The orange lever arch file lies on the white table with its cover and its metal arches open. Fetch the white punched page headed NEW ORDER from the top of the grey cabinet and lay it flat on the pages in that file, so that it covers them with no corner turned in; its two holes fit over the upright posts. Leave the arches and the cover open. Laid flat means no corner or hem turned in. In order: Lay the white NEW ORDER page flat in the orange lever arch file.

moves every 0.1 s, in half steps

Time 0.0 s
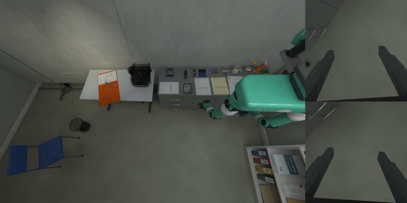C566 R713855347501599513565509425080e708750297 L613855368506599510563504423080e609750318

R500500500500500500480 L500500500500500500460
R513490524504506497500 L503484525508496499460
R535478561511518491500 L505458561520492500460
R557462594520528486500 L509430592532488500460
R568454607522532483500 L514414602536486498460
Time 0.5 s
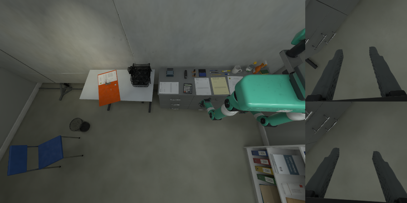C566 R720851358508598520557512419060e708750299 L614847378505597522567513427040e609751316

R572446605524534483500 L516406599539486495460
R572442603526534483500 L519400593539488493467
R573438599528536483500 L520392585539488491500
R575434596528536485500 L521386577537488490500
R575428594528534485500 L520382569535488490500
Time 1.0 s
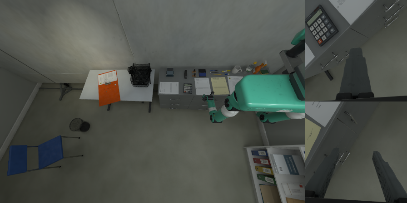C566 R735838379526590534536523410060e709751307 L618824397507587549575528440000e609750310

R576424590530534486500 L521378563536490488500
R576420584532534486500 L524374553536490486500
R575416580532534488500 L522370547536490484500
R575412576534534488500 L524368537534490484500
R576408574534532488500 L522366531534492484500
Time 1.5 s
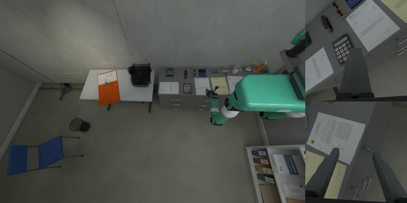C566 R752820397544578545516542411060e711750314 L622797407511571570582533454000e608750305

R577404566536532488500 L521366523532494484500
R575400562536532488500 L520366517532494482500
R574396557538532488500 L521364509533494480500
R574394553538530488500 L520364502533494480500
R573390547539530491500 L514390500526496485500
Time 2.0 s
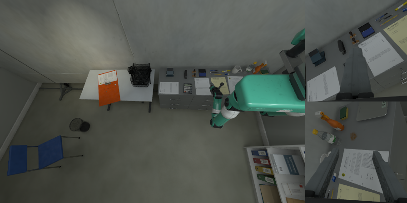C566 R768798410561561551501564423060e713749321 L627768410515551585588531465000e607749299

R572390541539530491500 L508434499515498490500
R570386537541528491500
R569384533542528489500
R554406523533522492500
R531444512521512494500
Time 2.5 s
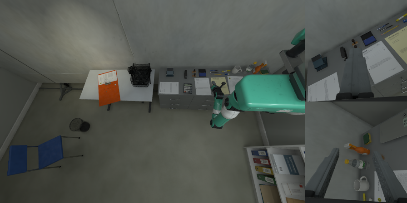C566 R782775417574542553492583445060e716747327 L627763410516547587590530467000e606749298

hold
R502494500
hold
hold
B502505500
B506517500
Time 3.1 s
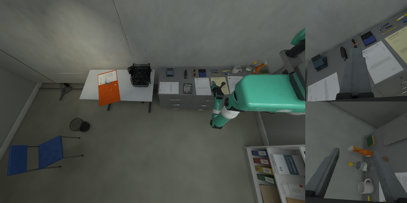C566 R783774417575540553493584447060e716747327 L627763410516547587590530467000e606749298

B510533500
B513544500
B514545500
B513538500
B509525500
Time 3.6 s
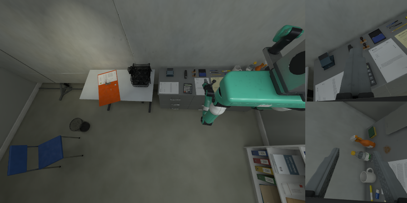C566 R762774426575540553492584447060e696747335 L607763418516547587589530467000e587749306

hold
hold
hold
hold
hold
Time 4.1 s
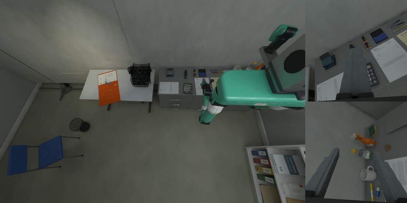C566 R761774427575540553493584447060e694747336 L605763419516547587589530467000e584749307

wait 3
R500506500 L500506500
R500512500e500512500 L500512500e500512500
R500522500e500524500 L500522500e500524500
R500530500e500534500 L500530500e500536502
R500538500e500542500 L500538500e500542500
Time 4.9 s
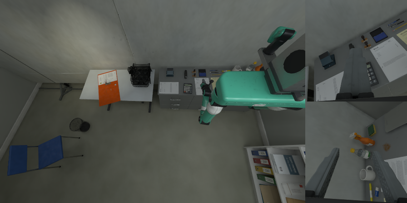C566 R760777427575540553493584447060e694750337 L605766419516547587589530467000e584752307

R500546500e500548500 L500546500e500548500
R500556500e500552500 L500556500e500552498
R500562500e500552500 L500562500e500552498
R500564500e500552500 L500564500e498552496
R500558500e500552500 L500558500e500552498
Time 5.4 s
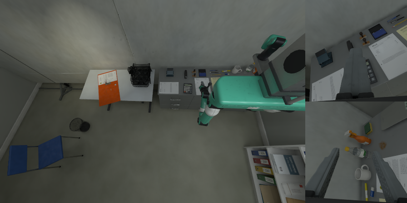C566 R760789427575540553492584447060e694761337 L605778419516547587589530467000e584763307

R500556500e500552500 L500556500e500552498
R500550500e500552500 L500550500e500552500
R500550500e500552500 L500550500e500552500
R500550500e500552500 L500550500e500552500
R500554500e500552500 L500554500e500552500
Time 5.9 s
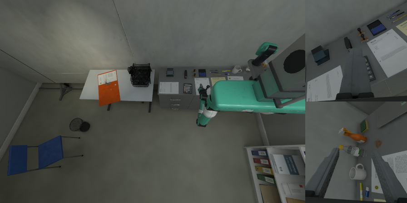C566 R760801427575540553493584447060e694772337 L605789419516547587589530467000e584774307

R500552500e500552500 L500552500e500552500
R500554500e500552500 L500554500e500552500
R500552500e500552500 L500552500e500552500
R500550500e500552500 L500550500e500552500
R500548500e500552500 L500548500e500552500
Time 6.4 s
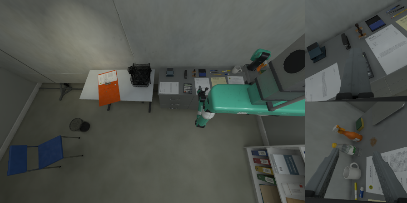C566 R760812427575540553493584447060e694783337 L605801419516547587589530467000e584785307

R500552500e500552500 L500552500e500552500
R500552500e500552500 L500552500e500552500
R500552500e500552500 L500552500e500552500
R500552500e500552500 L500554500e500552500
R500552500e500552500 L500552500e500552500
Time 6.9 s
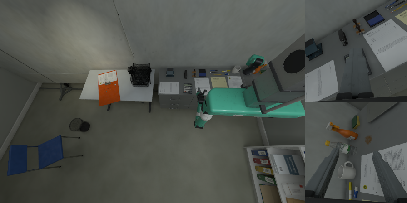C566 R760823427575540553493584447060e694795337 L605812419516547587589530467000e584796307

R500552500e500552500 L500550500e500552500
R500552500e500552500 L500552500e500552500
R500550500e500552500 L500550500e500552500
R500552500e500552500 L500552500e500552500
R500552500e500552500 L500552500e500552500
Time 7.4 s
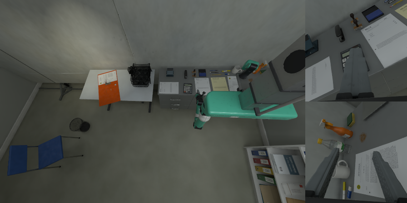C566 R760834427575540553493584447060e694806337 L605823419516547587589530467000e584808307

R500554500e500552500 L500554500e500552500
R500552500e500552500 L500552500e500552500
R500550500e500552500 L500550500e500552500
R500550500e500552500 L500550500e500552500
R500550500e500552500 L500550500e500552500
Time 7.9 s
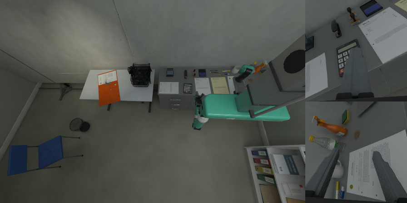C566 R760844427575540553493584447060e694817337 L605833419516547587589530467000e584819307

R500552500e500552500 L500552500e500552500
R500552500e500552500 L500552500e500552500
R500552500e500552500 L500552500e500552500
R500550500e500552500 L500550500e500552500
R500546500e500552500 L500546500e500552502
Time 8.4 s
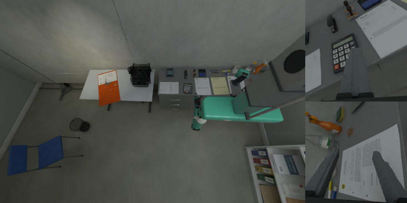C566 R760857427575540553493584447060e694828337 L605846419516547587589530467000e584830307

R500538500e500550500 L500538500e502552504
R500528500e500540500 L500528500e502540504
R500520500e500526500 L500520500e500526502
hold
hold
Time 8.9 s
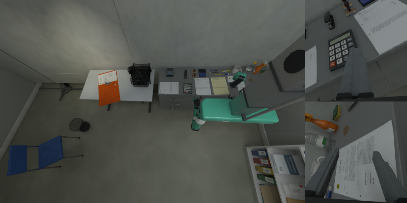C566 R760863427575540553492584447060e694836336 L605851419516547587589530467000e584838308

hold
R505532491488500503500
R510566481473500503500
R516598472465500504500
R516612470463500504500
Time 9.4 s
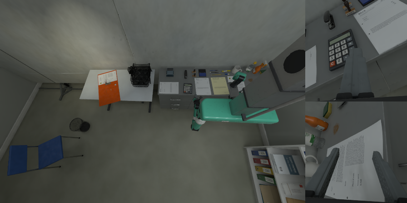C566 R762871424574547548492578437060e695835338 L605852419516547587589530467000e584838307

R512604485467500504500
R508584503475500505500
R504556517485500504500
R502538518
R499522512
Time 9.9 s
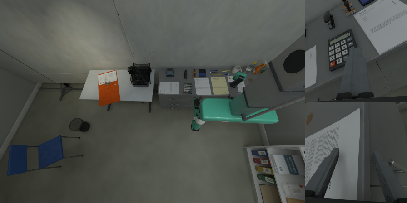C566 R764888424573556539490566426060e698831347 L605852419516547587589530467000e584838307

hold
hold
hold
hold
R500506500
R500514500
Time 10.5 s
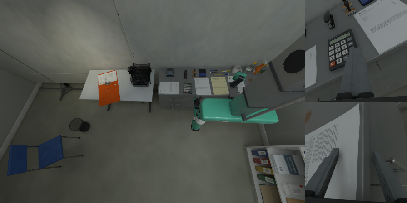C566 R764890425573556539489566425060e699830348 L605852419516547587589530467000e584838307

R500516500
R500512498
R498506486
R495504471498500500500
R495504457
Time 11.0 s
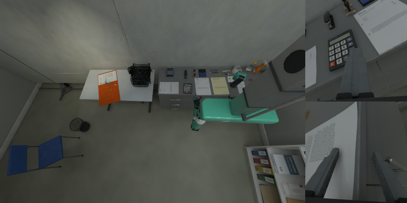C566 R763891423573556540490566426061e699831347 L605852419516547587589530467000e584838307

R494504451
R494504451
R495504455
R496504467
R498504482
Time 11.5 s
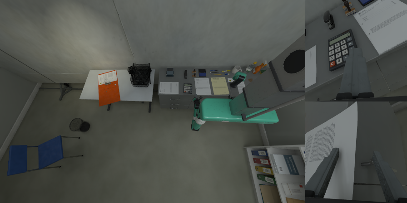C566 R762891415573556540490566425061e696835338 L605852419516547587589530467000e584838307

hold
hold
hold
R500492500512500499494
R502480504525500497480
R503472510537500494500
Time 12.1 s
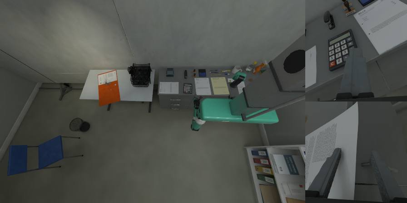C566 R762890414573553543490570429046e695836335 L605852419516547587589530467000e584838307

R503472512543502495478
R502478514545502495500
R501482512541500495500
R499490508529500495500
hold
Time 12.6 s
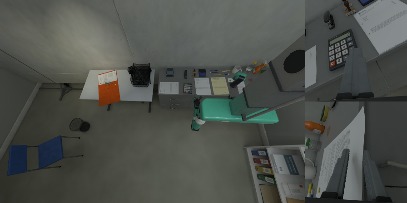C566 R763886417576535555493588453024e694837332 L605852419516547587589530467000e584838307

hold
R500498502502500500476
hold
hold
hold
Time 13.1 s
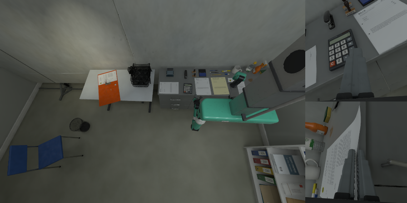C566 R763885417576534556493589455002e694837333 L605852419516547587589530467000e584838307

R500498500
R500486500502500500500
R500466500504500498500
R502434500510500499500
R502406502514500498500
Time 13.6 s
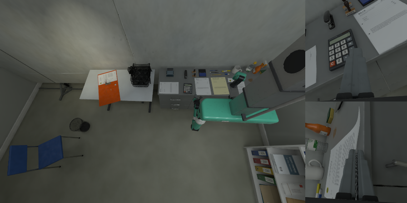C566 R763880417576532557493590457002e693838330 L605852419516547587589530467000e584838307

R502382502519500496500
R502368502521500496500
R502358502523500495500
R502356502525500495500
R502354502525500495500
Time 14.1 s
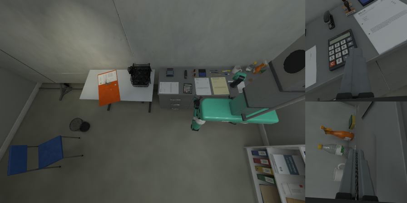C566 R763853418576522561495596471002e691839324 L605852419516547587589530467000e584838307

R500354502525500495500
R500354500523500495500
R502356500523500495500
R502362502523500495500
R502370502523500497500
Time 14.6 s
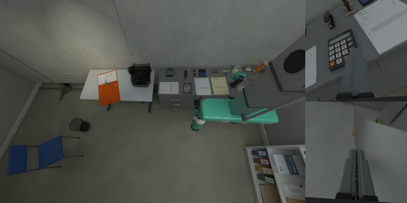C566 R763822418577509564498599488002e692838327 L605852419516547587589530467000e584838307

R500388502519500496500
R500410500514500498500
R500444500
R500472500
hold
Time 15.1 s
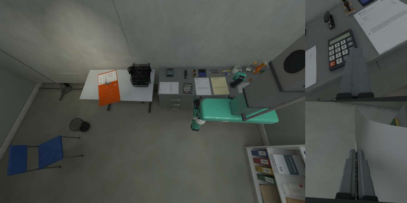C566 R763805418577502564499600497002e695837333 L605852419516547587589530467000e584838307

hold
hold
R500502500502500500500
hold
hold
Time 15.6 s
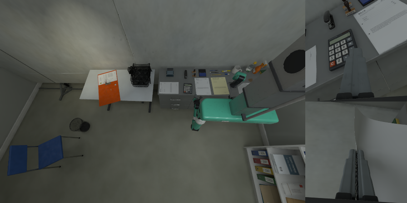C566 R763804418577502564499600498002e695837333 L605852419516547587589530467000e584838307

hold
hold
hold
hold
hold
hold
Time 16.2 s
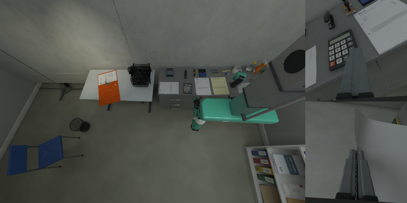C566 R763804418577502564499600498002e695837332 L605852419516547587589530467000e584838307

R538494501506510497500 L504464517510500499500
R576488503515520492500 L506426533519500496500
R606482507522524489500 L509396545527500495500
R610480507522522487500 L509388545529500493500
R610484509520516486500 L508388537531500494500
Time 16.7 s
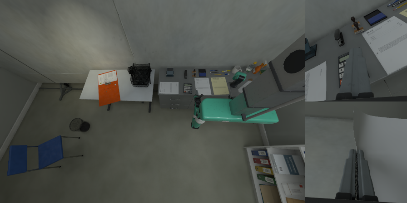C566 R780802419584490553506599509002e699835338 L607835426517533593590532472000e585839313

R607490515516510484500 L508386533531500494500
R606498523512502485500 L507384527531500496500
R603508529508496487500 L507382525531500496500
R599522532503490494500 L504382517531500496500
R589532533500484498500 L505388513529500493500
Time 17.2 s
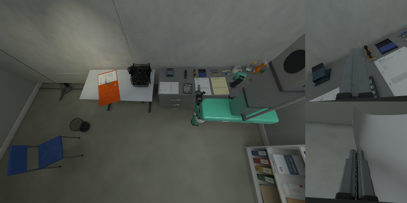C566 R803803424583478552515597516002e712828346 L608810431518511598592534479000e587840322

R557522529496478498500 L501420506521500496500
R523506523497474494500
R500494516497474490500 L500488500
R493494511497478492500
R491496509497482494500
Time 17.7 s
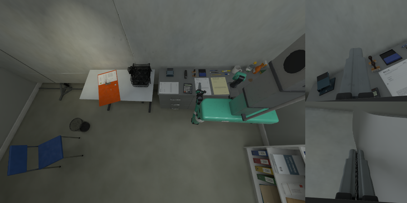C566 R807804428572476566517597517002e719825346 L608802432519504598592534481000e588839326

R491492507499482492500
R485488506499478490500
R485476506499474488500
R497448512502472486500
R510418517503470488500
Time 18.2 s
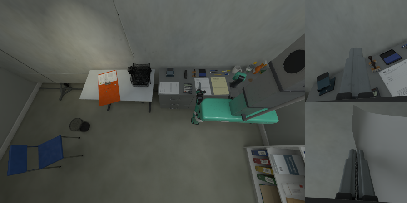C566 R805798430557471577522596520002e722824344 L608802432519504598592534481000e588839326

R522398519503470490500
R528392516499468494500
R529394510493468495500
R530396502486468498500
R533404490479470504500
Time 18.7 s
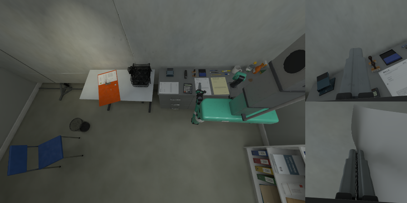C566 R811775433536472589520595522002e737810346 L608802432519504598592534481000e588839326

R535414480475474509500
R536428468470480513500
R535440458468484516500
R535452448465490520500
R531460445467494520500
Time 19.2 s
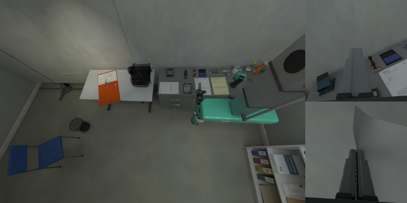C566 R819760425525496597508600502002e752790343 L608802432519504598592534481000e588839326

R521476460478498513500
R510488481489500507500
hold
R500498500
hold
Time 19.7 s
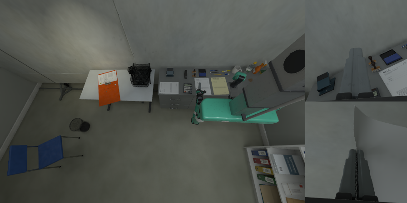C566 R821758421525505597503600495002e756782341 L608802432519504598592534481000e588839326

hold
hold
hold
B499501501
B498504504
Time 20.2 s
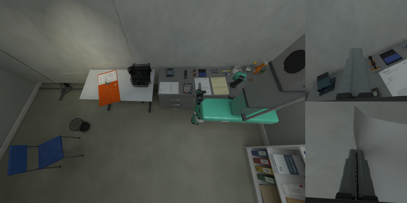C566 R820758421524504597503600495002e755782341 L608802432518504598592534482000e588839326

L498500500 B495510508
B492516512
B489522517
B487527522
B484532526
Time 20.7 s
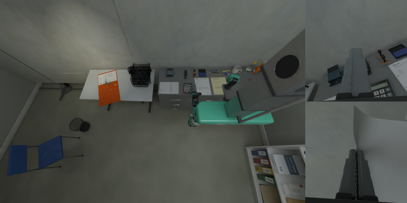C566 R806758427520504598504600495002e745782343 L593802426513504599593534486000e578839320

B482537529
B479542533
B476546537
B474550541
B472554543
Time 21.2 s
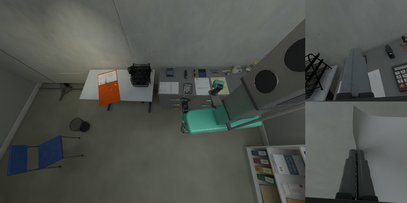C566 R762758438505504600504600495002e718782346 L552802407499504600594534499000e555839302

B471557546
B469559548
B467562550
B466564551
B466565553
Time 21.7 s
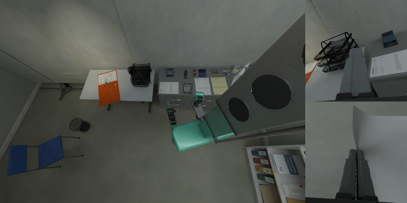C566 R705758443487504599505600496002e679782344 L504802374481504598592534516000e527839272

B465566554
B465566554
B465566553
B465566553
B465565553
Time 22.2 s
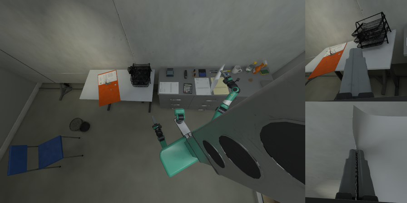C566 R650758438470504595506600497002e637782335 L464802335464504593588534533000e503839234

B466564552
B468562550
B469560548
B471557545
B472553543
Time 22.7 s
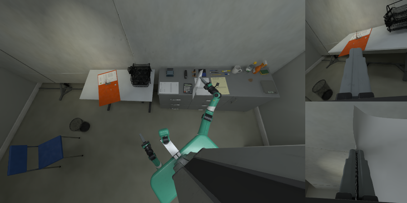C566 R591758420452505587506600498002e601782319 L428802282446504584580534549000e487839195

B474549540
B476546537
B479542533
B482537530
B485532526
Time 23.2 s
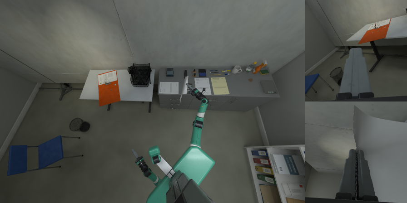C566 R555758403441504581506600499002e577782303 L412802246436504577573534559000e481839166

L502500502502500500500 B487526521
B489521517
B492516513
B495510508
B498505503
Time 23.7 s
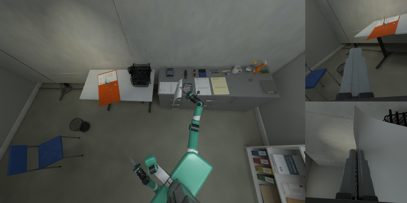C566 R542758396437504578506600499002e568782296 L406802232433503574570534563000e479839152

B503503501
B510504502
B517508505
B524513507
B531517509
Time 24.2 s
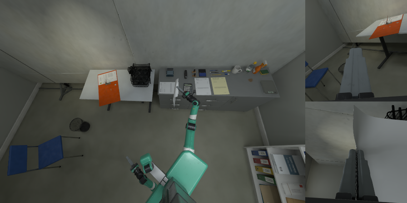C566 R530758398436505577507600500002e559782298 L397802232431503573569534564000e473839153

B538520510
B544523512
B549525513
B553528514
B557530515
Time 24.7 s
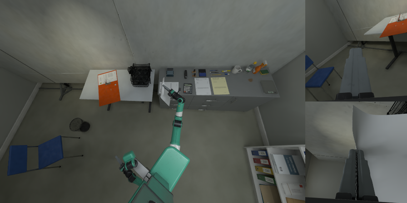C566 R493758405432504574507600500002e528782306 L368802233428503569566534567000e448839158

B560532516
B563533517
B564534518
B564534518
B564534517
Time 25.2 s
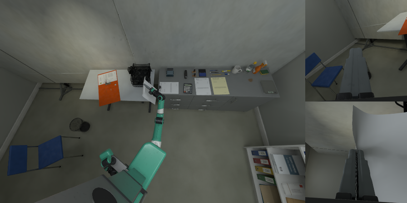C566 R442758412428504569506600500002e484782315 L328802232424503565562534571000e414839162

B563533517
B561532517
B558531516
B555529515
B551526513
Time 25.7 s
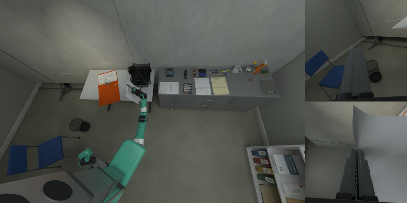C566 R398758415424504565506600501002e442782321 L294802229420503560558534574000e380839164

B545523512
B539520511
B533517509
B527514507
B520511505
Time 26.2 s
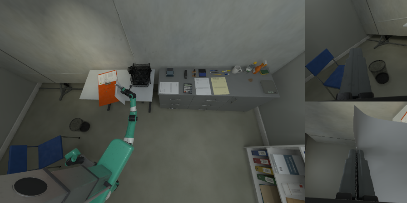C566 R366758416422504562506600501002e415782323 L270802226418503557555534576000e359839164

B512507504
hold
hold
hold
hold
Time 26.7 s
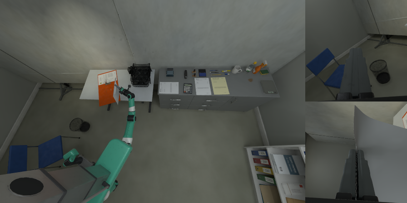C566 R364758415421504562506600501002e411782323 L268802225418503557554534577000e356839164

hold
hold
hold
hold
hold
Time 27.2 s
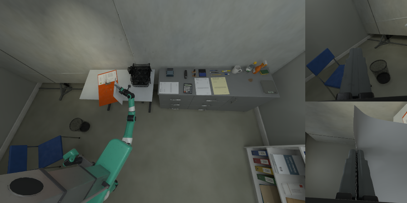C566 R363758415421504562506600501002e411782323 L268802225418503557554534577000e356839164

B501499500
B504496501
B509491502
B514486502
B519480503
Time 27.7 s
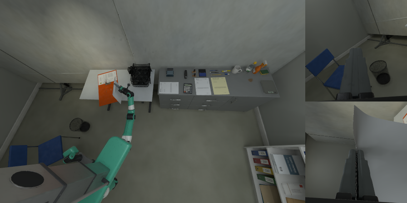C566 R361758421421504561506600501002e409783328 L266802230418503556554534577000e355839168

B524476504
B529471505
B533467505
B537463506
B540460507
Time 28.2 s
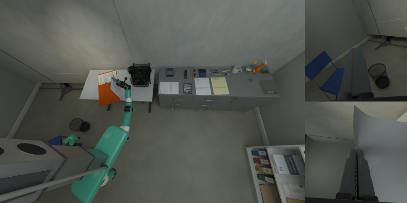C566 R350758444420504560506600501002e400783350 L259802251416503555552534578000e350839189

B543457508
B546454508
B549452508
B551450508
B552449509
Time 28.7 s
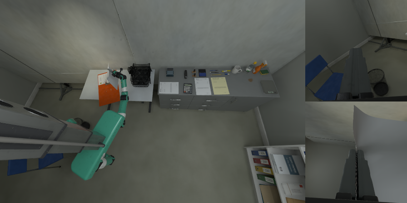C566 R332758477418504557506600501002e386782384 L247802282415503552550534580000e340839222

B552448509
B552448509
B552448509
B552449509
B551450508
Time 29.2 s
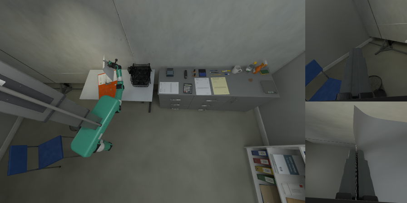C566 R311758512416504555506600502002e368782421 L233802314413503549547534581000e328839257

B549452508
B546454508
B543456508
B540459507
B537463506
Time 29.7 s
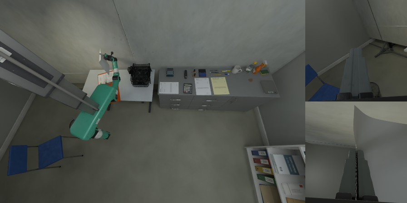C566 R294758542415504552506600502002e353782453 L220802342412503547545534583000e317839288

B533467505
B529472505
B525476504
B520481503
B514485503
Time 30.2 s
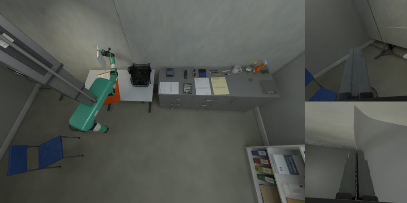C566 R283758559414504551506600502002e342782472 L213802358411503546544534583000e309839307

B509490502
hold
hold
hold
hold
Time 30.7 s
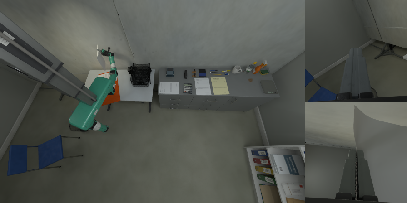C566 R282758560414504551506600502002e341782475 L212802359411503545544534583000e308839310

hold
hold
hold
hold
hold
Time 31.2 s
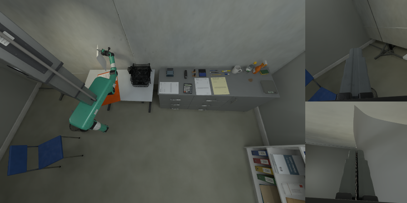C566 R282758560414504551506600502002e341782475 L212802359411503545544534583000e308839310

R500502500 L500502500
R500508500e500508500 L500508500e500508500
R500520500e500520500 L500520500e500520500
R500532500e500534500 L500532500e498534500
R500546500e500546500 L500546500e500544500
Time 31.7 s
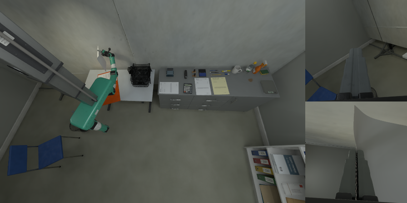C566 R282762560414504551506600502002e341785475 L212806359411503545544534583000e308842310

R500558500e500554498 L500558500e504550497
R500562500e500560498 L500564500e509552495
R500558500e500556498 L500558500e504552497
R500554500e500554500 L500554500e502552498
R500552500e500552500 L500552500e500552500
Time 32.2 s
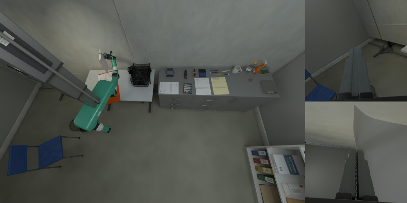C566 R282775560414504551506600502002e341797475 L212818359411503545544534583000e309853309

R500554500e500552500 L500552500e500552500
R500554500e500552500 L500552500e500552500
R500550500e500550500 L500550500e500552500
R500550500e500550500 L500550500e500552500
R500550500e500550500 L500550500e500552500
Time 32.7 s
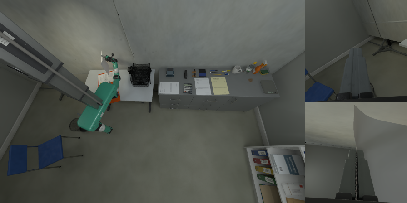C566 R282786560414504551506600502002e341808475 L212830359411503545544534583000e309864309

R500552500e500552500 L500552500e500552500
R500550500e500552500 L500550500e498552500
R500550500e500550500 L500550500e498552500
R500550500e500550500 L500550500e500552500
R500550500e500550500 L500550500e500552500
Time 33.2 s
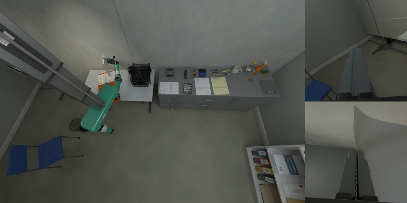C566 R282797560414504551506600502002e341819475 L212841359411503545544534583000e309876309

R500548500e500550500 L500550500e498552500
R500542500e500546502 L500544500e494552503
R500532500e500536502 L500532500e491544505
R500518500 L500518500e494528503
hold
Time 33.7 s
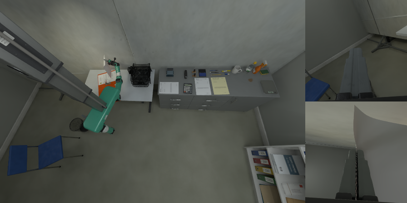C566 R282804560414504551506600502002e341828475 L212848359411503545544534583000e308885310

L500502500
hold
R500502500
hold
L498502502
L486508533500506498500
R498500498 L467514571498512496500
R496500498 L457518604497518494500
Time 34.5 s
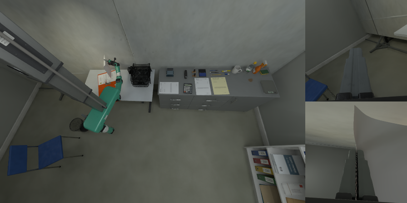C566 R282804560414504551506600502002e341829475 L210849364412504548546534582000e305885312

R495500495500500498500 L454516617497520494500
L461514622497522492500
R498502496 L467510625497522492500
R497502496500498498500 L472504628497522492500
R497502496 L478500628497522494500
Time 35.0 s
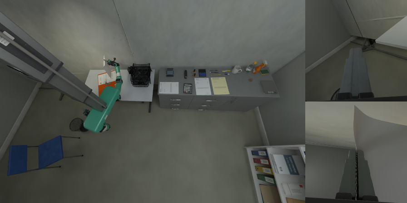C566 R281804559414505551507600502002e340830475 L201852390421510560560533573000e290881324

R497500496 L486496629497524494500
R497500496 L494492630497524492500
R497500496 L500488629497522492500
R497502496 L506484630495522491500
R497502496500500498500 L513482628495522493500
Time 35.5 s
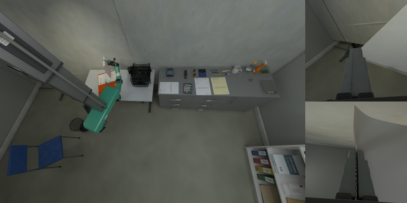C566 R280804558414506550508600502002e340830475 L200850418432515572572531562000e279872338

L521482627493522491500
R497500496 L529490626491522489500
R497500496500498498500 L535498625490522487500
R497500496 L545504624488524486500
R497500496 L552502619486524486500
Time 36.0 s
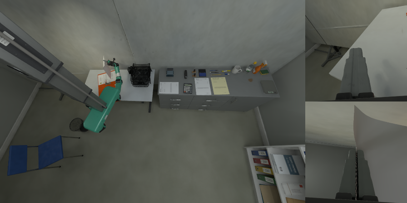C566 R279805558414507550509600502002e339830475 L205848445446525580583528547000e274859353

R497500496 L564500617486524484500
R497500496 L571498609484524484500
R498500496 L582494603484524484500
L589492595484524486500
L598488588484522486500
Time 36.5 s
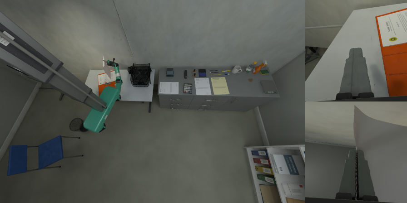C566 R279805557414507550509600503002e339831475 L221848468464540584593523529000e274842367

L605486579484522486500
R500500500500500498500 L610482570484524486500
L614482558483524488500
L586486539487518492500
L550492520
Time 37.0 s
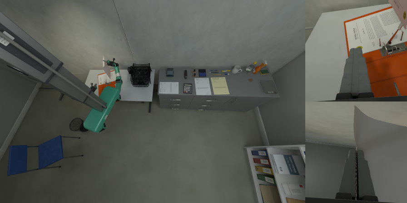C566 R279805557414508550510599503002e339831475 L243845483482552583598517511000e279823377

hold
hold
hold
hold
R494500499
R465502488
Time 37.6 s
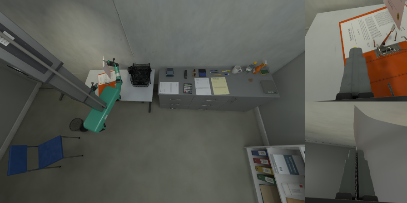C566 R278805557414508550510599503002e339831475 L246844484483553583598516510000e280821377

R432502476500500498500
R406502464500500496500
R398502461
R396502461500498496500
R398502461500498496500
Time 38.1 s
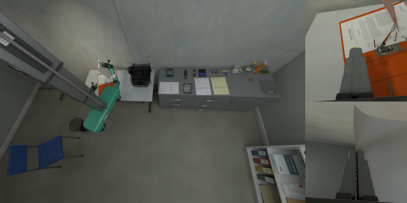C566 R259805549414510549513599503002e328834472 L245844484483553583598516510000e280821377

R396502463500498496500
R396502461500500496500
R394502459500500496500
R395502455503500494500
R405502450503500494500
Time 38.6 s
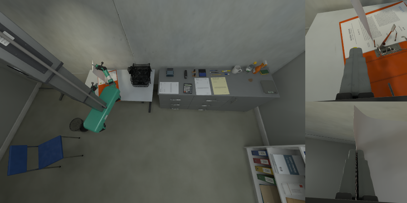C566 R238806542414512549516599504002e315832467 L245844484483553583598516510000e280821377

R420502444501500494500
R442502447501500494500
R457504453501500494500
R474504467
R485504478
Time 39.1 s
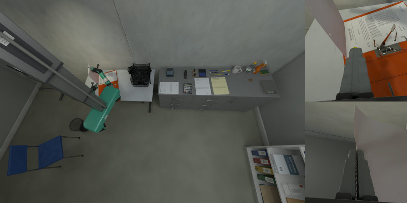C566 R225806531414515549520598505002e306834462 L245844484483553583598516510000e280821377

R495508489
R502514496
R514526502500498498500
R527536507500500496500
R557548515503500492500
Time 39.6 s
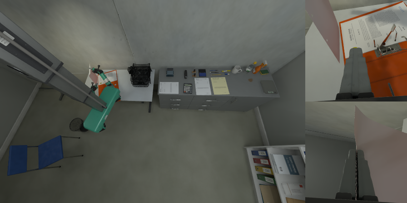C566 R227811530414516549521598505002e307837461 L245844484483553583598516510000e280821377

R584558522503500490500
R604562527503500488500
R609564529501500488500
R607566529501500490500
R603570531501498492500
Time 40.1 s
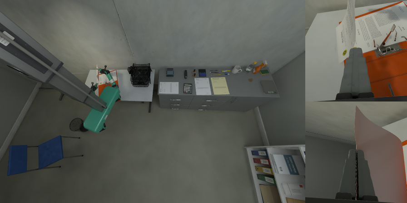C566 R249824536416521550528596507002e319847462 L245844484483553583598516509000e280821377

R597574530503498492500
R591580529503500490500
R585584528501500490500
R579586528501500492500
R572588525501500492500
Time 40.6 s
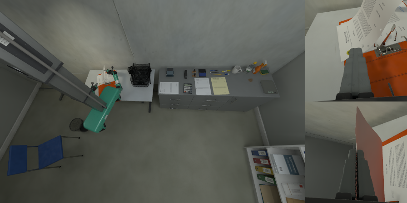C566 R267840542417526549534594508002e332855461 L245844484483553583598516510000e280821377

R566586524503498490500
R558586519501498490500
R554582517501496492500
R549580512501494492500
R543576509503494494500
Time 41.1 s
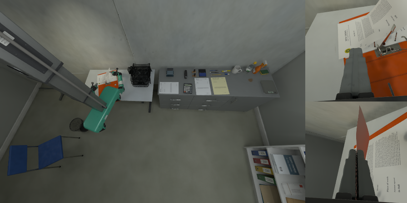C566 R280860546417530547539591511002e339859460 L245844484483553583598516510000e280821377

R537572507501492494500
R531566508500494498500
R525554507500494498500
R521544507500494500500
R517532506
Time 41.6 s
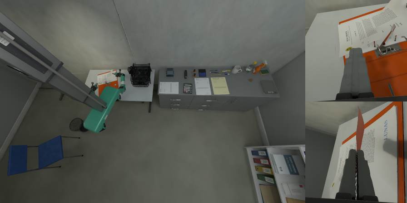C566 R286872547416531544540591513002e343858460 L245844484483553583598516510000e280821377

R513522506
hold
R504504500
hold
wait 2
R502502502500498498500
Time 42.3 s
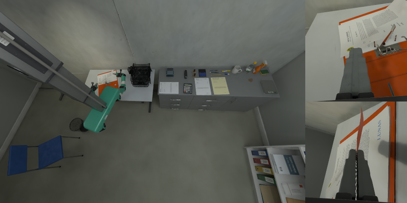C566 R288875548415531543540591513002e344857461 L245844484483553583598516510000e280821377

R505502507502496498500
R509500509
R511500509500496500500 L500500500
R507500507
hold
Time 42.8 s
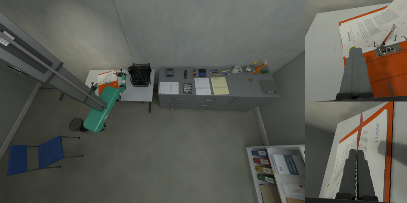C566 R289875550414531541540591515002e345853464 L245844484483553583598516510000e280821377

hold
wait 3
R502500498
R504500498500502500500
hold
hold
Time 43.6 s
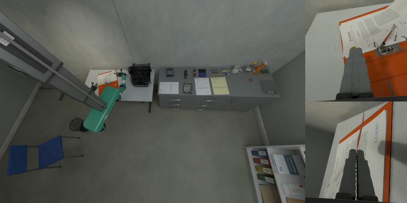C566 R290875549414531541540591514002e346854464 L245844483483553583598516510000e280821377

R502500500
hold
R502500500
R502500500
R502500502502498500500
R502500502502496500500
R502502502
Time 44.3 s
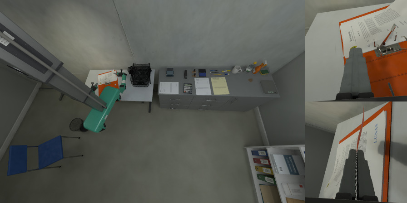C566 R291875550414531541539591515002e346853464 L245844483483553583598516510000e280821377

R500508500500502498500
R500514496498510498500
R499520494498514496500
R501522494499516492500
R500522496498514486500
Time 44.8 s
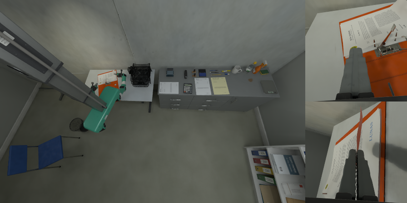C566 R291878549417533546542590512002e345858461 L245844483483553583598516510000e280821377

R500520498494512483500
R498514498495508487500
hold
hold
R500502500498500498500
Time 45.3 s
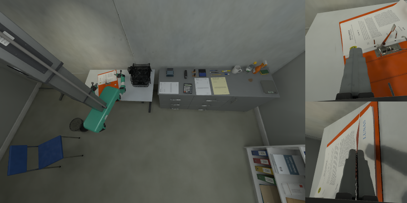C566 R291880549423540550550586508002e343861458 L245844483483553583598516510000e280821377

hold
R500500500
hold
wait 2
R500500500500500500512
hold
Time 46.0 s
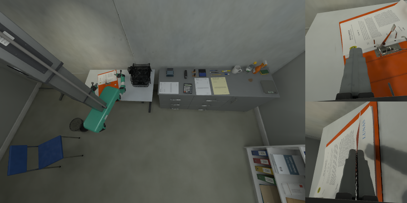C566 R291880549423541549550586507002e343860458 L245844484483553583598516510000e280821377

R504500498
R510500497
R525500497 L500500498502500500500
R541498495502498502506 L500498496506500501500
R555494493505498507500 L501498492512500501500
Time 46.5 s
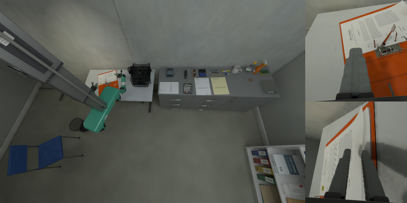C566 R294880548423541549550586507020e345861458 L245844483483552584598516510000e280823377

R563486492509500509524 L504498486518500502500
R558470491509500505500 L504496480524500505500
R547452494506500499540 L505494476526500505500
R531432496505500493536 L505494478526500505500
R520418500503500490500 L504494482524500505500
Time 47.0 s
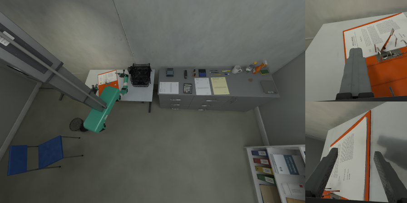C566 R305873546422537551549587512072e351863456 L246843479482538591598517512000e281841372

R510418501503500490500 L502494486520500504500
R506424501 L501496488514500504500
R500450500 L501498492508500501500
R500474500 L500500496504500500500
hold
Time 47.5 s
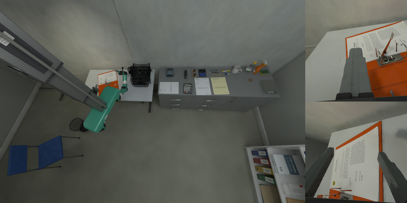C566 R307859547424539552552584513080e351859460 L247842477481529594597518514000e282848368

hold
hold
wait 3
R500500500500500498500
hold
hold
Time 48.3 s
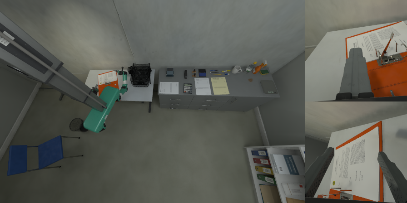C566 R307859547424540552553584513080e351859460 L247843477481528594597518514000e282848368

hold
hold
hold
hold
hold
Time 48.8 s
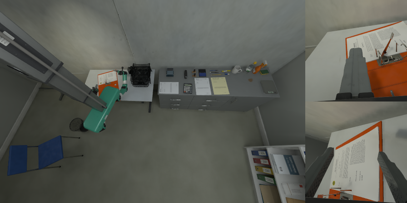C566 R307859547424540551553584513080e351859460 L247842477481528594597518514000e282848368

done
